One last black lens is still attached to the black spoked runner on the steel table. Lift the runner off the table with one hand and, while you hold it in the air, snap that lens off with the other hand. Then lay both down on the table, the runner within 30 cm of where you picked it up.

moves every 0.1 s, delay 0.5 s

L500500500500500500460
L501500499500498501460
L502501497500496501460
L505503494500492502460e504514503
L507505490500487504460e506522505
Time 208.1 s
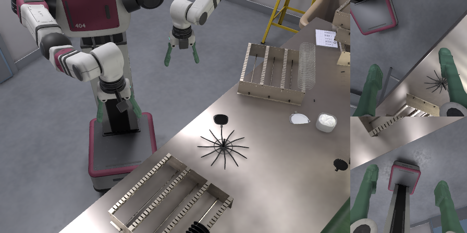C548 R456680413500600500401500486100e411642449 L505695495500600500599500514100e544618533

L508506488501485505460e507527506
L509506487501484506461e505530505
L509506486500483506500e504528503
L509506486500482505500e503525502
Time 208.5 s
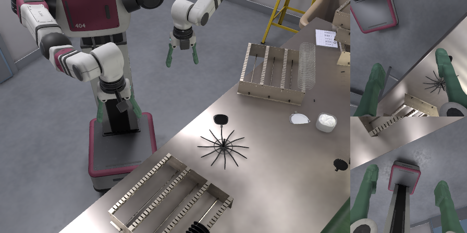C548 R456680413500600500401500486100e411642450 L506696493498600500598502521082e545622534

L509506486501482505500
L509506486501483505500
L509506486500483505500
L509506486500483505500
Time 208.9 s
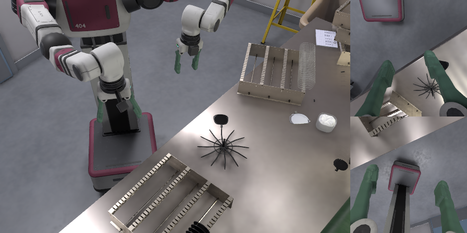C548 R456680413500600500401500486100e411642449 L510698487489599500589510544046e548634536

L509506486501483505500
L510506486501483505500
L510506486500483505500
L509506486500482505500
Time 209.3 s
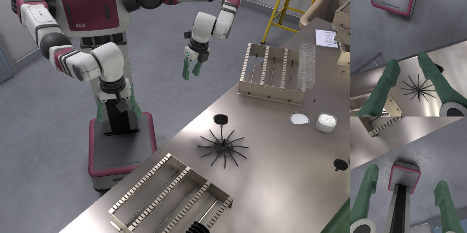C548 R456680413500600500401500486100e411642450 L514701481481598497573516567034e548644537

L509506486500482505500
L509506486500483505500
L510506486501483505500
L510506485501483505500
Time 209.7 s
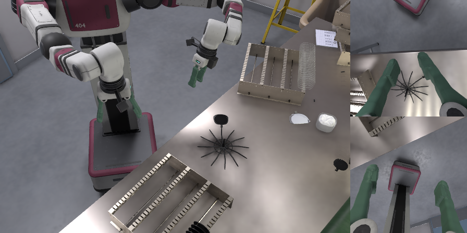C548 R456680413500600500401500486100e411642450 L518704474474596493551520583034e547652536

L509506485500483505500
L509506486500482505500
L510506486500482505500
L510506485500483505500
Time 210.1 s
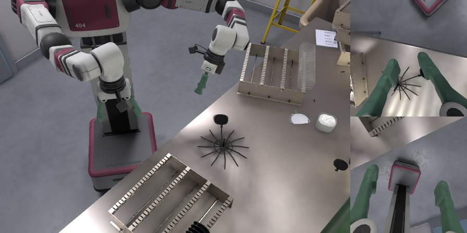C548 R456680413500600500401500486100e411642450 L522707468468594486525522594034e546658534

L510506486500483505500
L510506486500483505500
L510506485501483505500
L510506485501482505500
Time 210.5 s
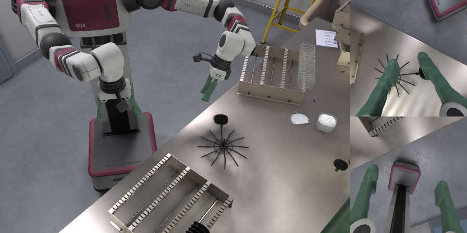C548 R456680413500600500401500486100e411642450 L526710461465591478497522597034e545664533

L510505486500482505500
L510506486500483505500
L510506486500483505500
L510506485500482505500
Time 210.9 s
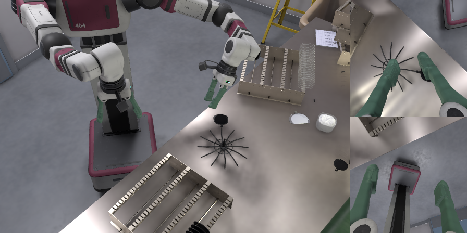C548 R456680413500600500401500486100e411642450 L531712455464589470470519593034e544668530

L510506486501482506500
L511506486501483505500
L511505486500483505500
L510506486500483505500
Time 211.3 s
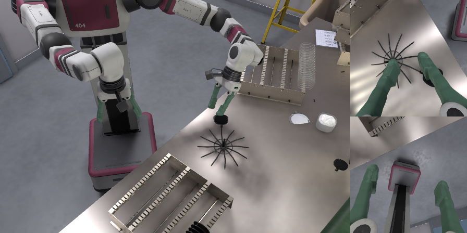C548 R456680413500600500401500486100e411642450 L535715448466586462444515582034e542671527

L510506486500483505500
L509505487500484505500
L508503490500488503500
L505502494500492502500
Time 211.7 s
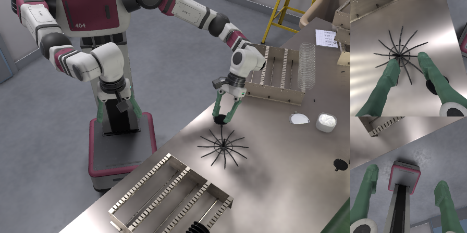C548 R456680413500600500401500486100e411642450 L540718442470584454423507564034e541674524

L502501497500495501500
hold
L500500500
hold
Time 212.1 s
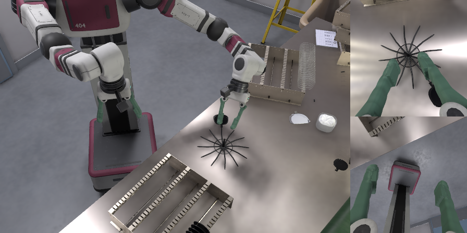C548 R456680413500600500401500486100e411642450 L544720436475582449411501545034e539677521

hold
L500503499
L499509497
L498517494
L497524492
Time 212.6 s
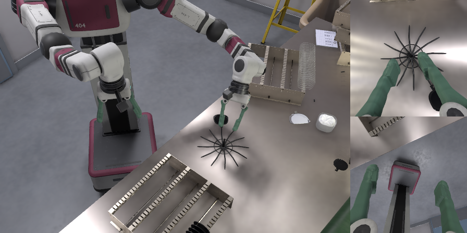C548 R456680413500600500401500486100e411642450 L544721435476582448409500541034e539677521

L497526491
L497524491500500500466
L497518493
L498511496
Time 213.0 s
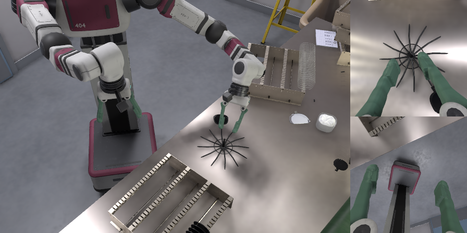C548 R456680413500600500401500486100e411642450 L544725434476582448409500541034e537679519

L499505498500500499500
L499502500
hold
hold
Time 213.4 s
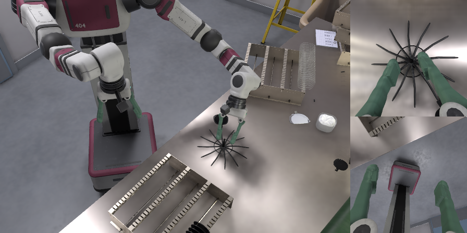C548 R456680413500600500401500486100e411642450 L542735430476582448409499541033e532684513

hold
hold
R501499498499501498460 L500494500
R504498496498502495460 L500488500
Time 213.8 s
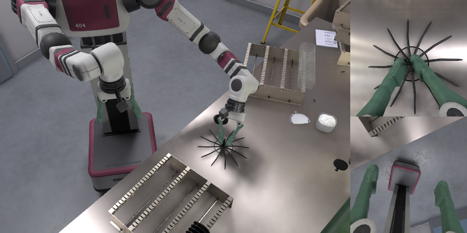C548 R456680413500600500401500486100e411642450 L542737429476582448409500541006e532685513

R506496494496503492460 L499478499
R509495491495505489500 L498469497501498501500
R510494489494506486460 L494464493501496502500
R510492489494506485460 L490462489501493502500
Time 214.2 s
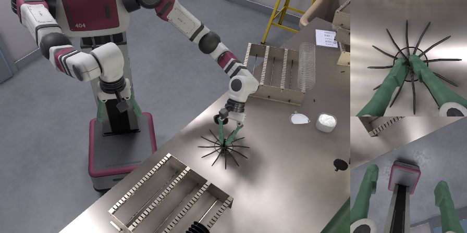C548 R456680413501600499401501486100e411643449 L542736429476582448409500541005e532685513

R509491490494506485460 L485462484502490503500
R508490490494506485468 L482463480502487504500
R507488491495506485500 L480463478502486504500
R506487493495506485500 L479464477503485504500
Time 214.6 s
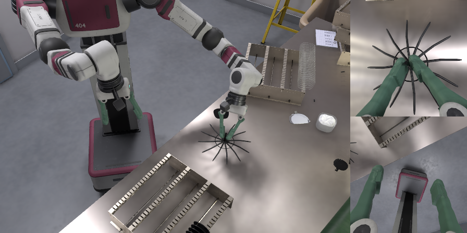C548 R460678409517598491402516493077e408648448 L541723428477582448408499538005e536680513

R505486495495506484500 L479465476503484505500
R503485496496506484500 L479465476502485505500
R501484497496506484500 L479464477502485504500
R500483499496505484500 L479464477503484504500
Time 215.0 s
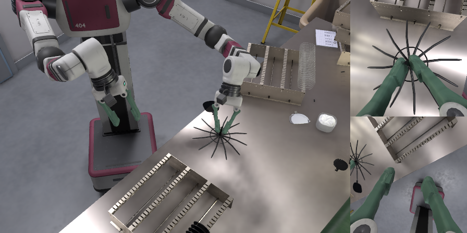C548 R464673405537591480407537499041e404655448 L533707420483583446402493520005e536675507

R498482501496504484500 L479465477503484504500
R497481503496504484500 L479465477503485504500
R495481505496504484500 L479465477502485504500
R494481507497504484500 L479464477502484504500
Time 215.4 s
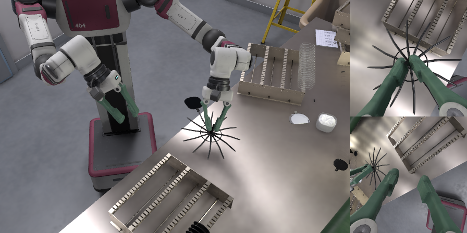C548 R465667403555578469419559504036e399663448 L524691409490584447401486496005e532671492

R493480509497504483500 L478464477502484504500
R492479512497503483500 L478465478502485504500
R491480514497502484500 L480467479502486504500
R491482513498501486500 L483471481502487503500
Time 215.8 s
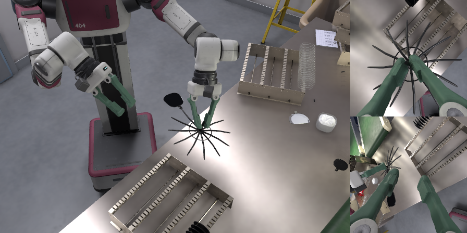C548 R464658404570560460436577504036e394671450 L515676399497586449406481472005e523662476

R493487511498500490500 L488479486501491502500
R495492508499500494500 L493487492500495501500
R499496504500500497500 L498494496499497501500
L500498499
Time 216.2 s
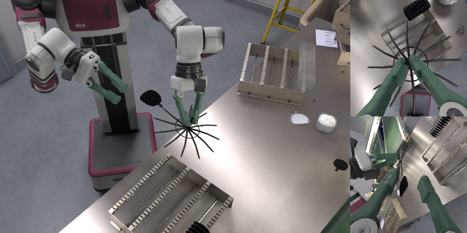C548 R460649409580538454458591503036e390678453 L505660389503588454417476450005e511647463

hold
R500500500
R500500500500500500494
R503501498
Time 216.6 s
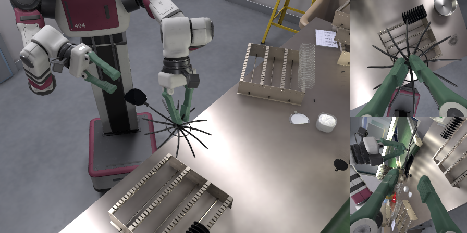C548 R458645412583529453468595501036e387681454 L501654385506589455423475441005e504639459

R508502495
R515505492499500500500
R520507489 L501500500
R523507488
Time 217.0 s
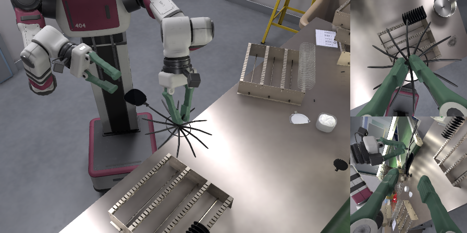C548 R458645412583529453468595501036e388681454 L501654385506589455423475441005e505639459

R523507488500499499500
R520506489
R515505491499500500470
R510504494
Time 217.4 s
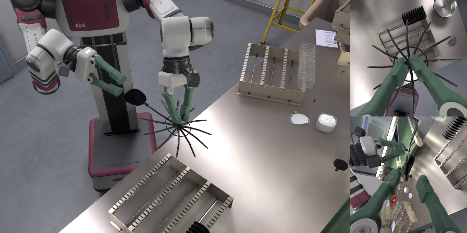C548 R464647409583529453468595501030e392681456 L501654385506589455423475441005e505639459

R507502497
R503500499
hold
hold
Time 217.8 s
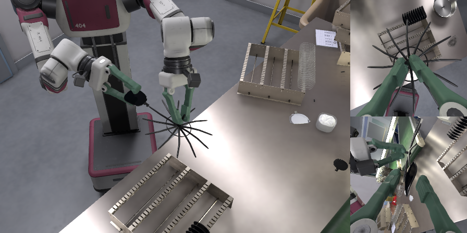C548 R473650403584528454468595500030e397679456 L501654385506589455423475441005e505639459

hold
hold
hold
R500500500502501502500
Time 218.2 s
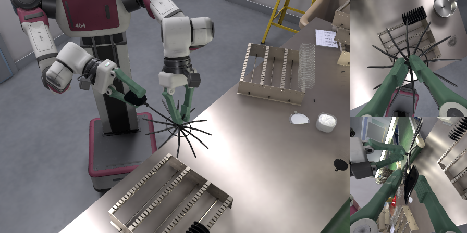C548 R475651403584528453468595500015e399679457 L501654385506589455423475441005e505639459

R500500500503501505500
R499500500505502508500
R499500500507502511500
R499501500507502513500
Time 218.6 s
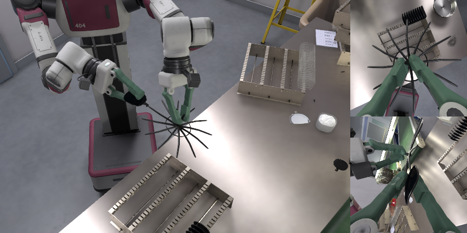C548 R475651403584528453468595500007e398679457 L501654385505589455423475441005e505639459

R499501501507503513500
R499501501507503513500
R499500501508503513500
R500499500507502512500
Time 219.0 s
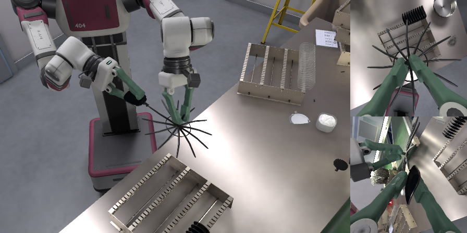C548 R475651402579540454458591507007e400673453 L501654385506589455423475441005e505639459

R500500500506502511500
R499500501505502509500
R499499501503501506500
hold
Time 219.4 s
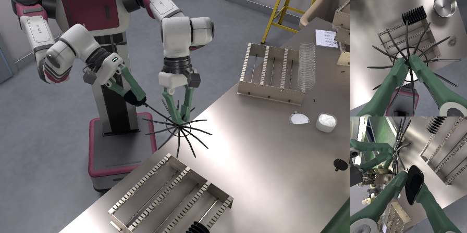C548 R475651403568560457442579519007e402662449 L501654385506589455423475441005e505639459

hold
hold
R498497502 L503505503500502499500
R495494504 L508512505499504498500
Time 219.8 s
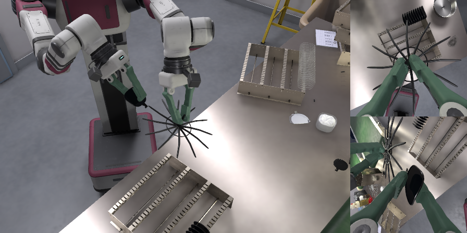C548 R475651403558571460433569527007e405652448 L501654385506589455423475441005e505639459

R493491505 L515522509499507498500
R492489506 L521530512499511497500
R493490505 L525536514498513496500
R495494504 L526538515497513495500
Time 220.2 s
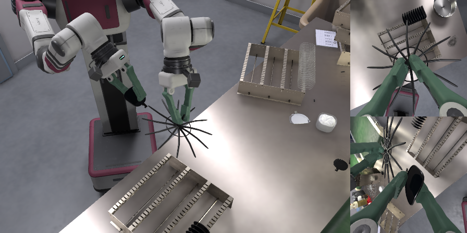C548 R474651403558571460433569527007e405652448 L501655386506589455422475442005e505640460

R498497502 L525539515497513495500
L525539515498513495500
L525539515498513496500
L526539515498513496500
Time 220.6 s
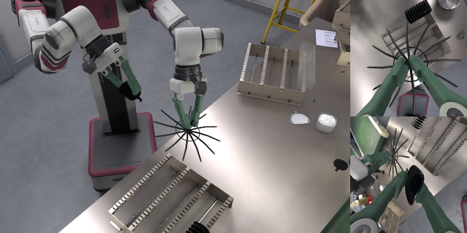C548 R471647405558571460433569526007e403651447 L510667390503587452413478455005e514653466

L526539515498513495500
L526539515497513495500
L525539515497513495500
L525538516498513495500
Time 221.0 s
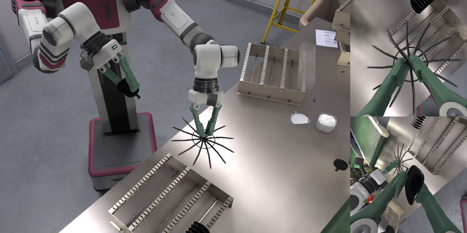C548 R471646406558571461433569526007e403651447 L522685397499585448405484475005e524665478

L525539515498513495500
L523539514497512495500
L519538512498510496500
L514536509499508497500
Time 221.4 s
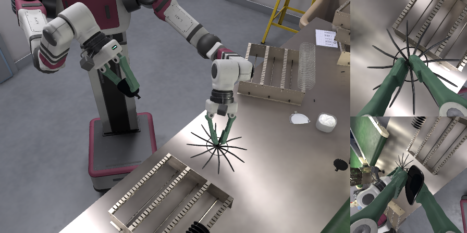C548 R471646406558571461433569526007e403651447 L533702403494583445401490495005e529673490

L508533505499505497500
L503530502
L501524501
L500518500
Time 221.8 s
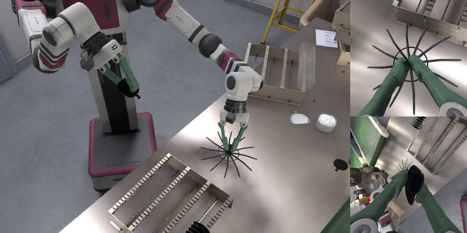C548 R471646406558571460433569526007e403651447 L544720409489582444401496514005e530677496

L500511500
L499506500
hold
L500501501500500500522
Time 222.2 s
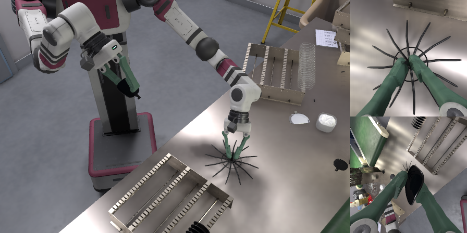C548 R471646405558571460433569527007e403651447 L546733410488582444402499518005e527680495

hold
hold
hold
hold
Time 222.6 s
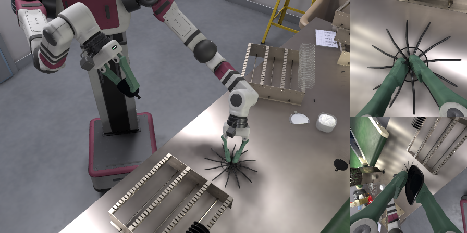C548 R471646406558571460433569526007e403651447 L546737410489582444402499518005e526681494

hold
hold
hold
hold
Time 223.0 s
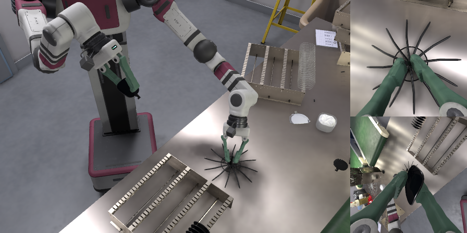C548 R471646406558571460433569527007e403651447 L546737410489582444402499518017e526681494

hold
R501501502500498500500 L500494501
R503503504500496499500 L500487502
R505506507500492497500 L500477504500501499500
R507508509499488496500 L499468506500502499540
R509509510499486496500 L496462507499504500540
R510510511499485495500 L490459506499506500540
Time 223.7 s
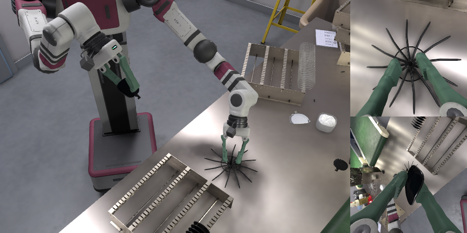C548 R471646406558571461433569526007e403651447 L546737410489582444402499518028e527681494

R510511511499484495500 L482460506498510499540
R509511511499484495500 L475461506497514499540
R509511511499485495500 L470462506497516499534
R510510512499485495500 L468463506497517500500
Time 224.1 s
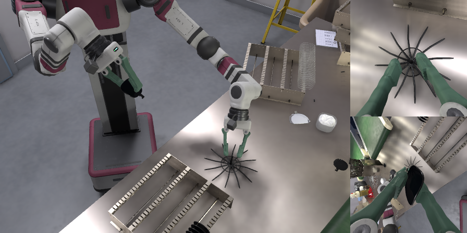C548 R473649409566569469432572516007e402656447 L546725412489582444402500520028e531679500

R510510512498484495500 L468464506497517500500
R509511511498484495500 L468464506497518499500
R509511511499485495500 L468463505496518499500
R509511511499485496500 L467463505496518500500
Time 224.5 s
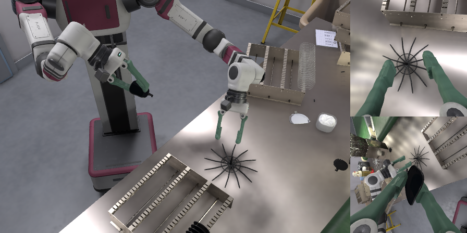C548 R478654414576563485436577499007e402661449 L538708415481580443407503536059e536675504

R509510511499486496500 L467463506497518499500
R508508510499487496500 L468463506497517499500
R505506507499491497500 L468463506496517500500
R502504504499495498500 L468464506496518500500
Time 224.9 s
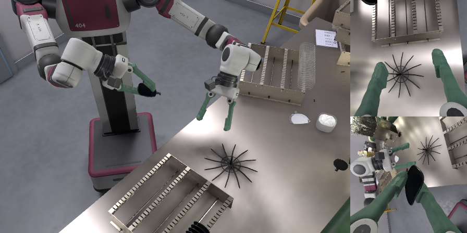C548 R483659419582557503444581482007e403663450 L524692418468578446419507558080e538670503

R501502502 L468464506497518499500
R500501501500499500500 L468464506497517499500
L470467506497516499500
L473470506497514499500
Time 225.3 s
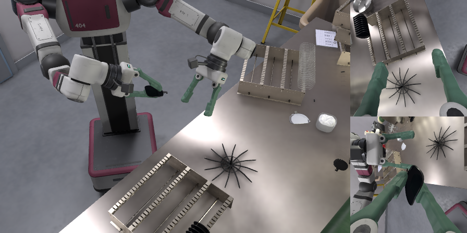C548 R487663423583552519454584470007e405662451 L510675421456576451437512576080e537665497

R500499500 L480478505498510499500
L488486503499507500500
L495493501
R500500500
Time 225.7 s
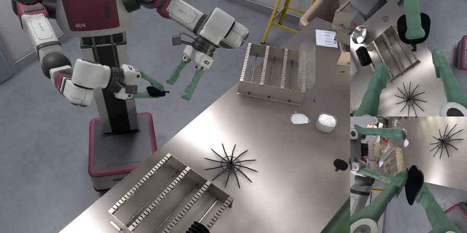C548 R487664424583551522457584468007e405662451 L496660425446574460459518589080e533660487

hold
hold
L497504498
L494509495
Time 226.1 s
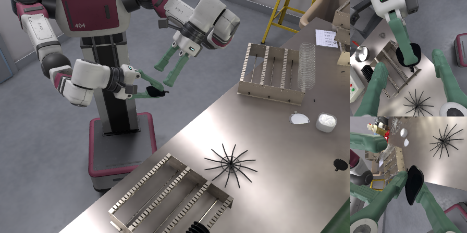C548 R487663424583551522456584468007e405662451 L488651426441574466472521594080e530656481

L491514492500501500500
L489517491
L489517491
L490514493500500500460
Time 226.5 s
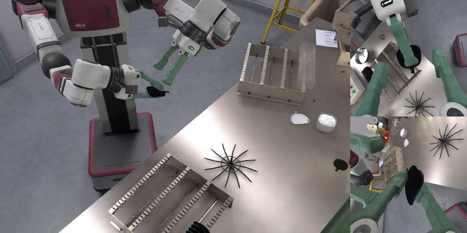C548 R487664424583551522456584468007e405662451 L488651426441574466472520594080e530657481

L493509496500500500460
L496504498499500500460
L498502500
L499501500500500500500
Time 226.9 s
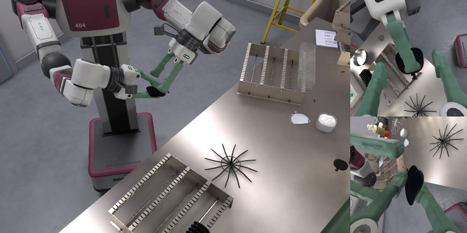C548 R487664424583551522456584468007e405662451 L484658423441574467473520594080e526662479

L500500500500500500460
L500499500500500500460
L500499500500500500460
L500499500500500500490
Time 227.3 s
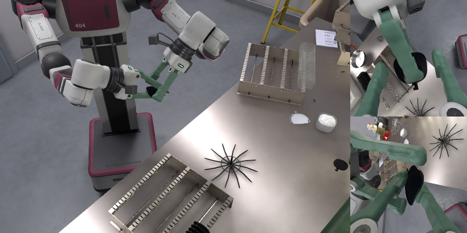C548 R487664424583551522456584468007e405662451 L481661421441573467473521594079e524664478

L500500500500500500490
L500500500500500500490
hold
hold
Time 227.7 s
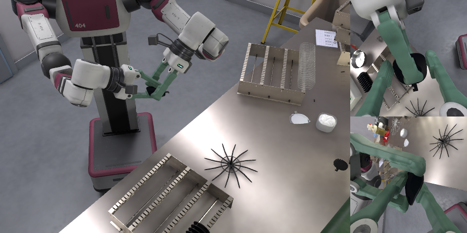C548 R487663424583551522457584468007e405662451 L481661421441573467473521594058e524664478

hold
hold
R500500501500500500521
hold
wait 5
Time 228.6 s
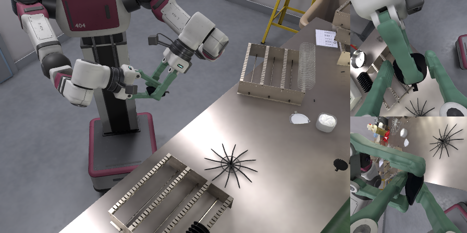C548 R487664424583551522456584468007e405662451 L481661421441573467473521594057e524665478

hold
R497498499
R493495498
R485491496
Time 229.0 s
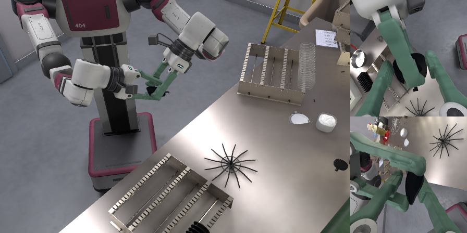C548 R487664424583551522456584468028e405662451 L481661421441573467473521594057e524664478

R476486493
R471482492 L500503500501499500500
R471481492 L503510501501496499500
R476485493 L507521502502492499500
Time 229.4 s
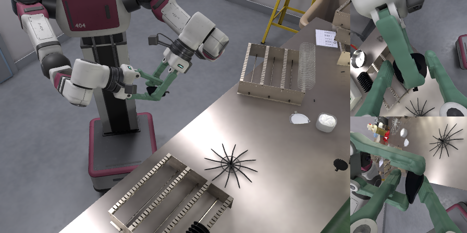C548 R486663423583551522456584468028e404662450 L481661421441573467473521594057e524664478

R485490496 L512533502504488500500
R493495498 L515541503506486500500
R498498499 L516545503506484500500
L516547503506483499500
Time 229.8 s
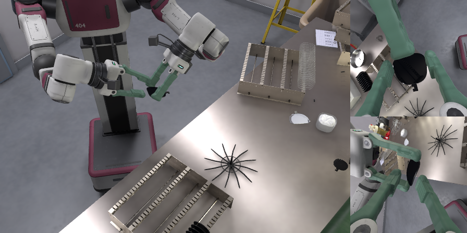C548 R474655420583551521456584468028e397661447 L482664421442574466471520594057e525666479

L516547503506483499500
L516547503506483499500
L516547504505483499500
L516547504505483499500
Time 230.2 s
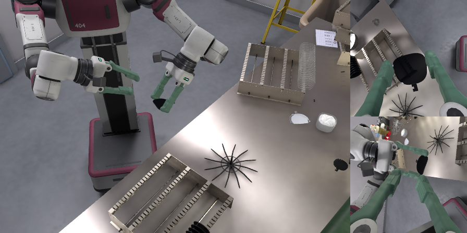C548 R469653419583551522456584468028e395659445 L488681422450577460452513587057e527675489

L516547503506483500500
L516547503506483500500
L515546504505484499500
L512544504505487499500
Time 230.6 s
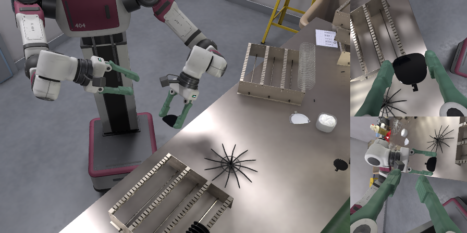C548 R469653419583551522456584468028e395659445 L495702423462581456431507572057e526685499

L509540503504490499500
L506533501502494499500
L502524500
L500516501
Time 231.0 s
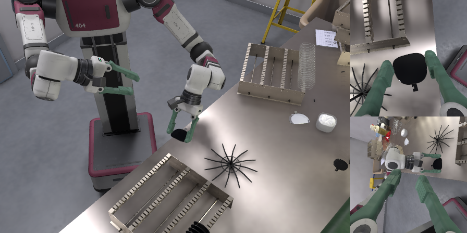C548 R469653419583551522456584468028e395659445 L502723424474585455415501552057e523693506

L500508501
L500503500
L500501500
L500500500500500500519
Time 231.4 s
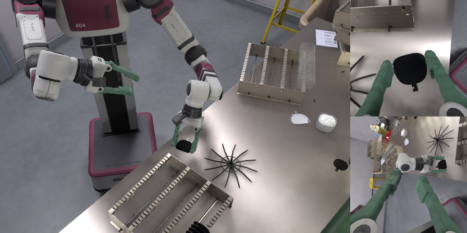C548 R469653419583551522456584468028e395659445 L505738425479587456410500544057e518697508

hold
hold
hold
hold
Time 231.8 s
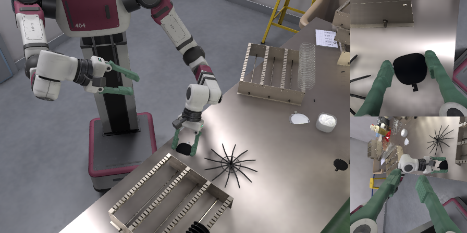C548 R469653419583551522456584468028e395659445 L505741425479587456410500544057e517698509

hold
hold
hold
hold
hold
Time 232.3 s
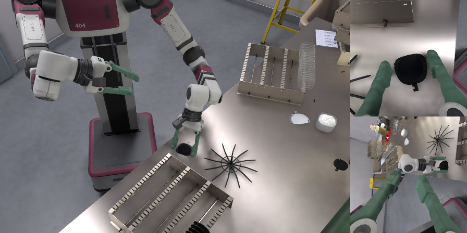C548 R469653419583551522456584468028e395659445 L505741425479587456410500544072e517698509

L500495501
L500488502
L502479504
L503470506
L503464507
L503462508
L503464508
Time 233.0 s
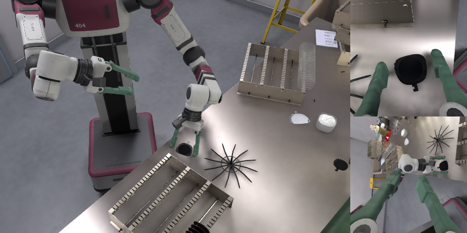C548 R469653419583551522456584468028e395659445 L505739425479587456410500544076e518697509

L503469506
L502478504
L501487502
L500494501
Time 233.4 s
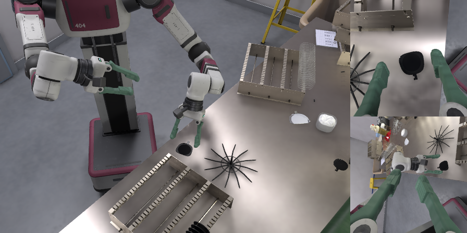C548 R469653419583551522456584468028e395659445 L506725428479587456410501544076e525691510

hold
hold
hold
hold
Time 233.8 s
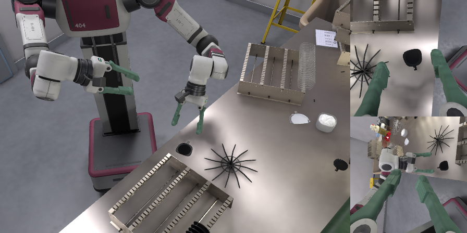C548 R469653419583551522456584468028e395659445 L507714430479587456410501544076e530686509

hold
hold
hold
hold
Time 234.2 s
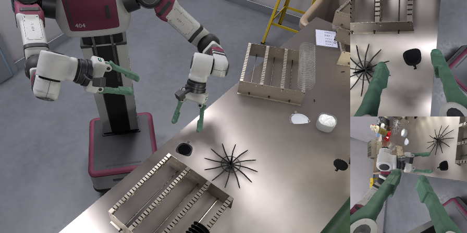C548 R469653419583551522456584468028e395659445 L507713431479587456410500544076e531685509

hold
hold
hold
hold
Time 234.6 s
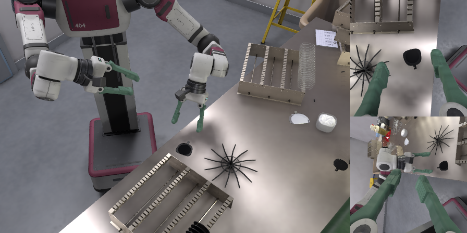C548 R469653419583551522456584468028e395659445 L507713431479587456410500544076e531685509

hold
hold
hold
hold
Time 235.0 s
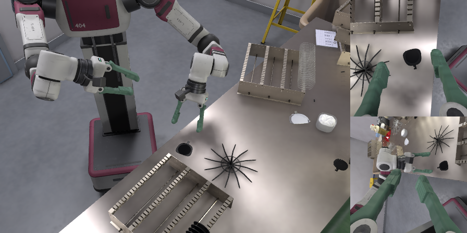C548 R469653419583551522456584468028e395659445 L507713431479587456410500544076e531685509

done
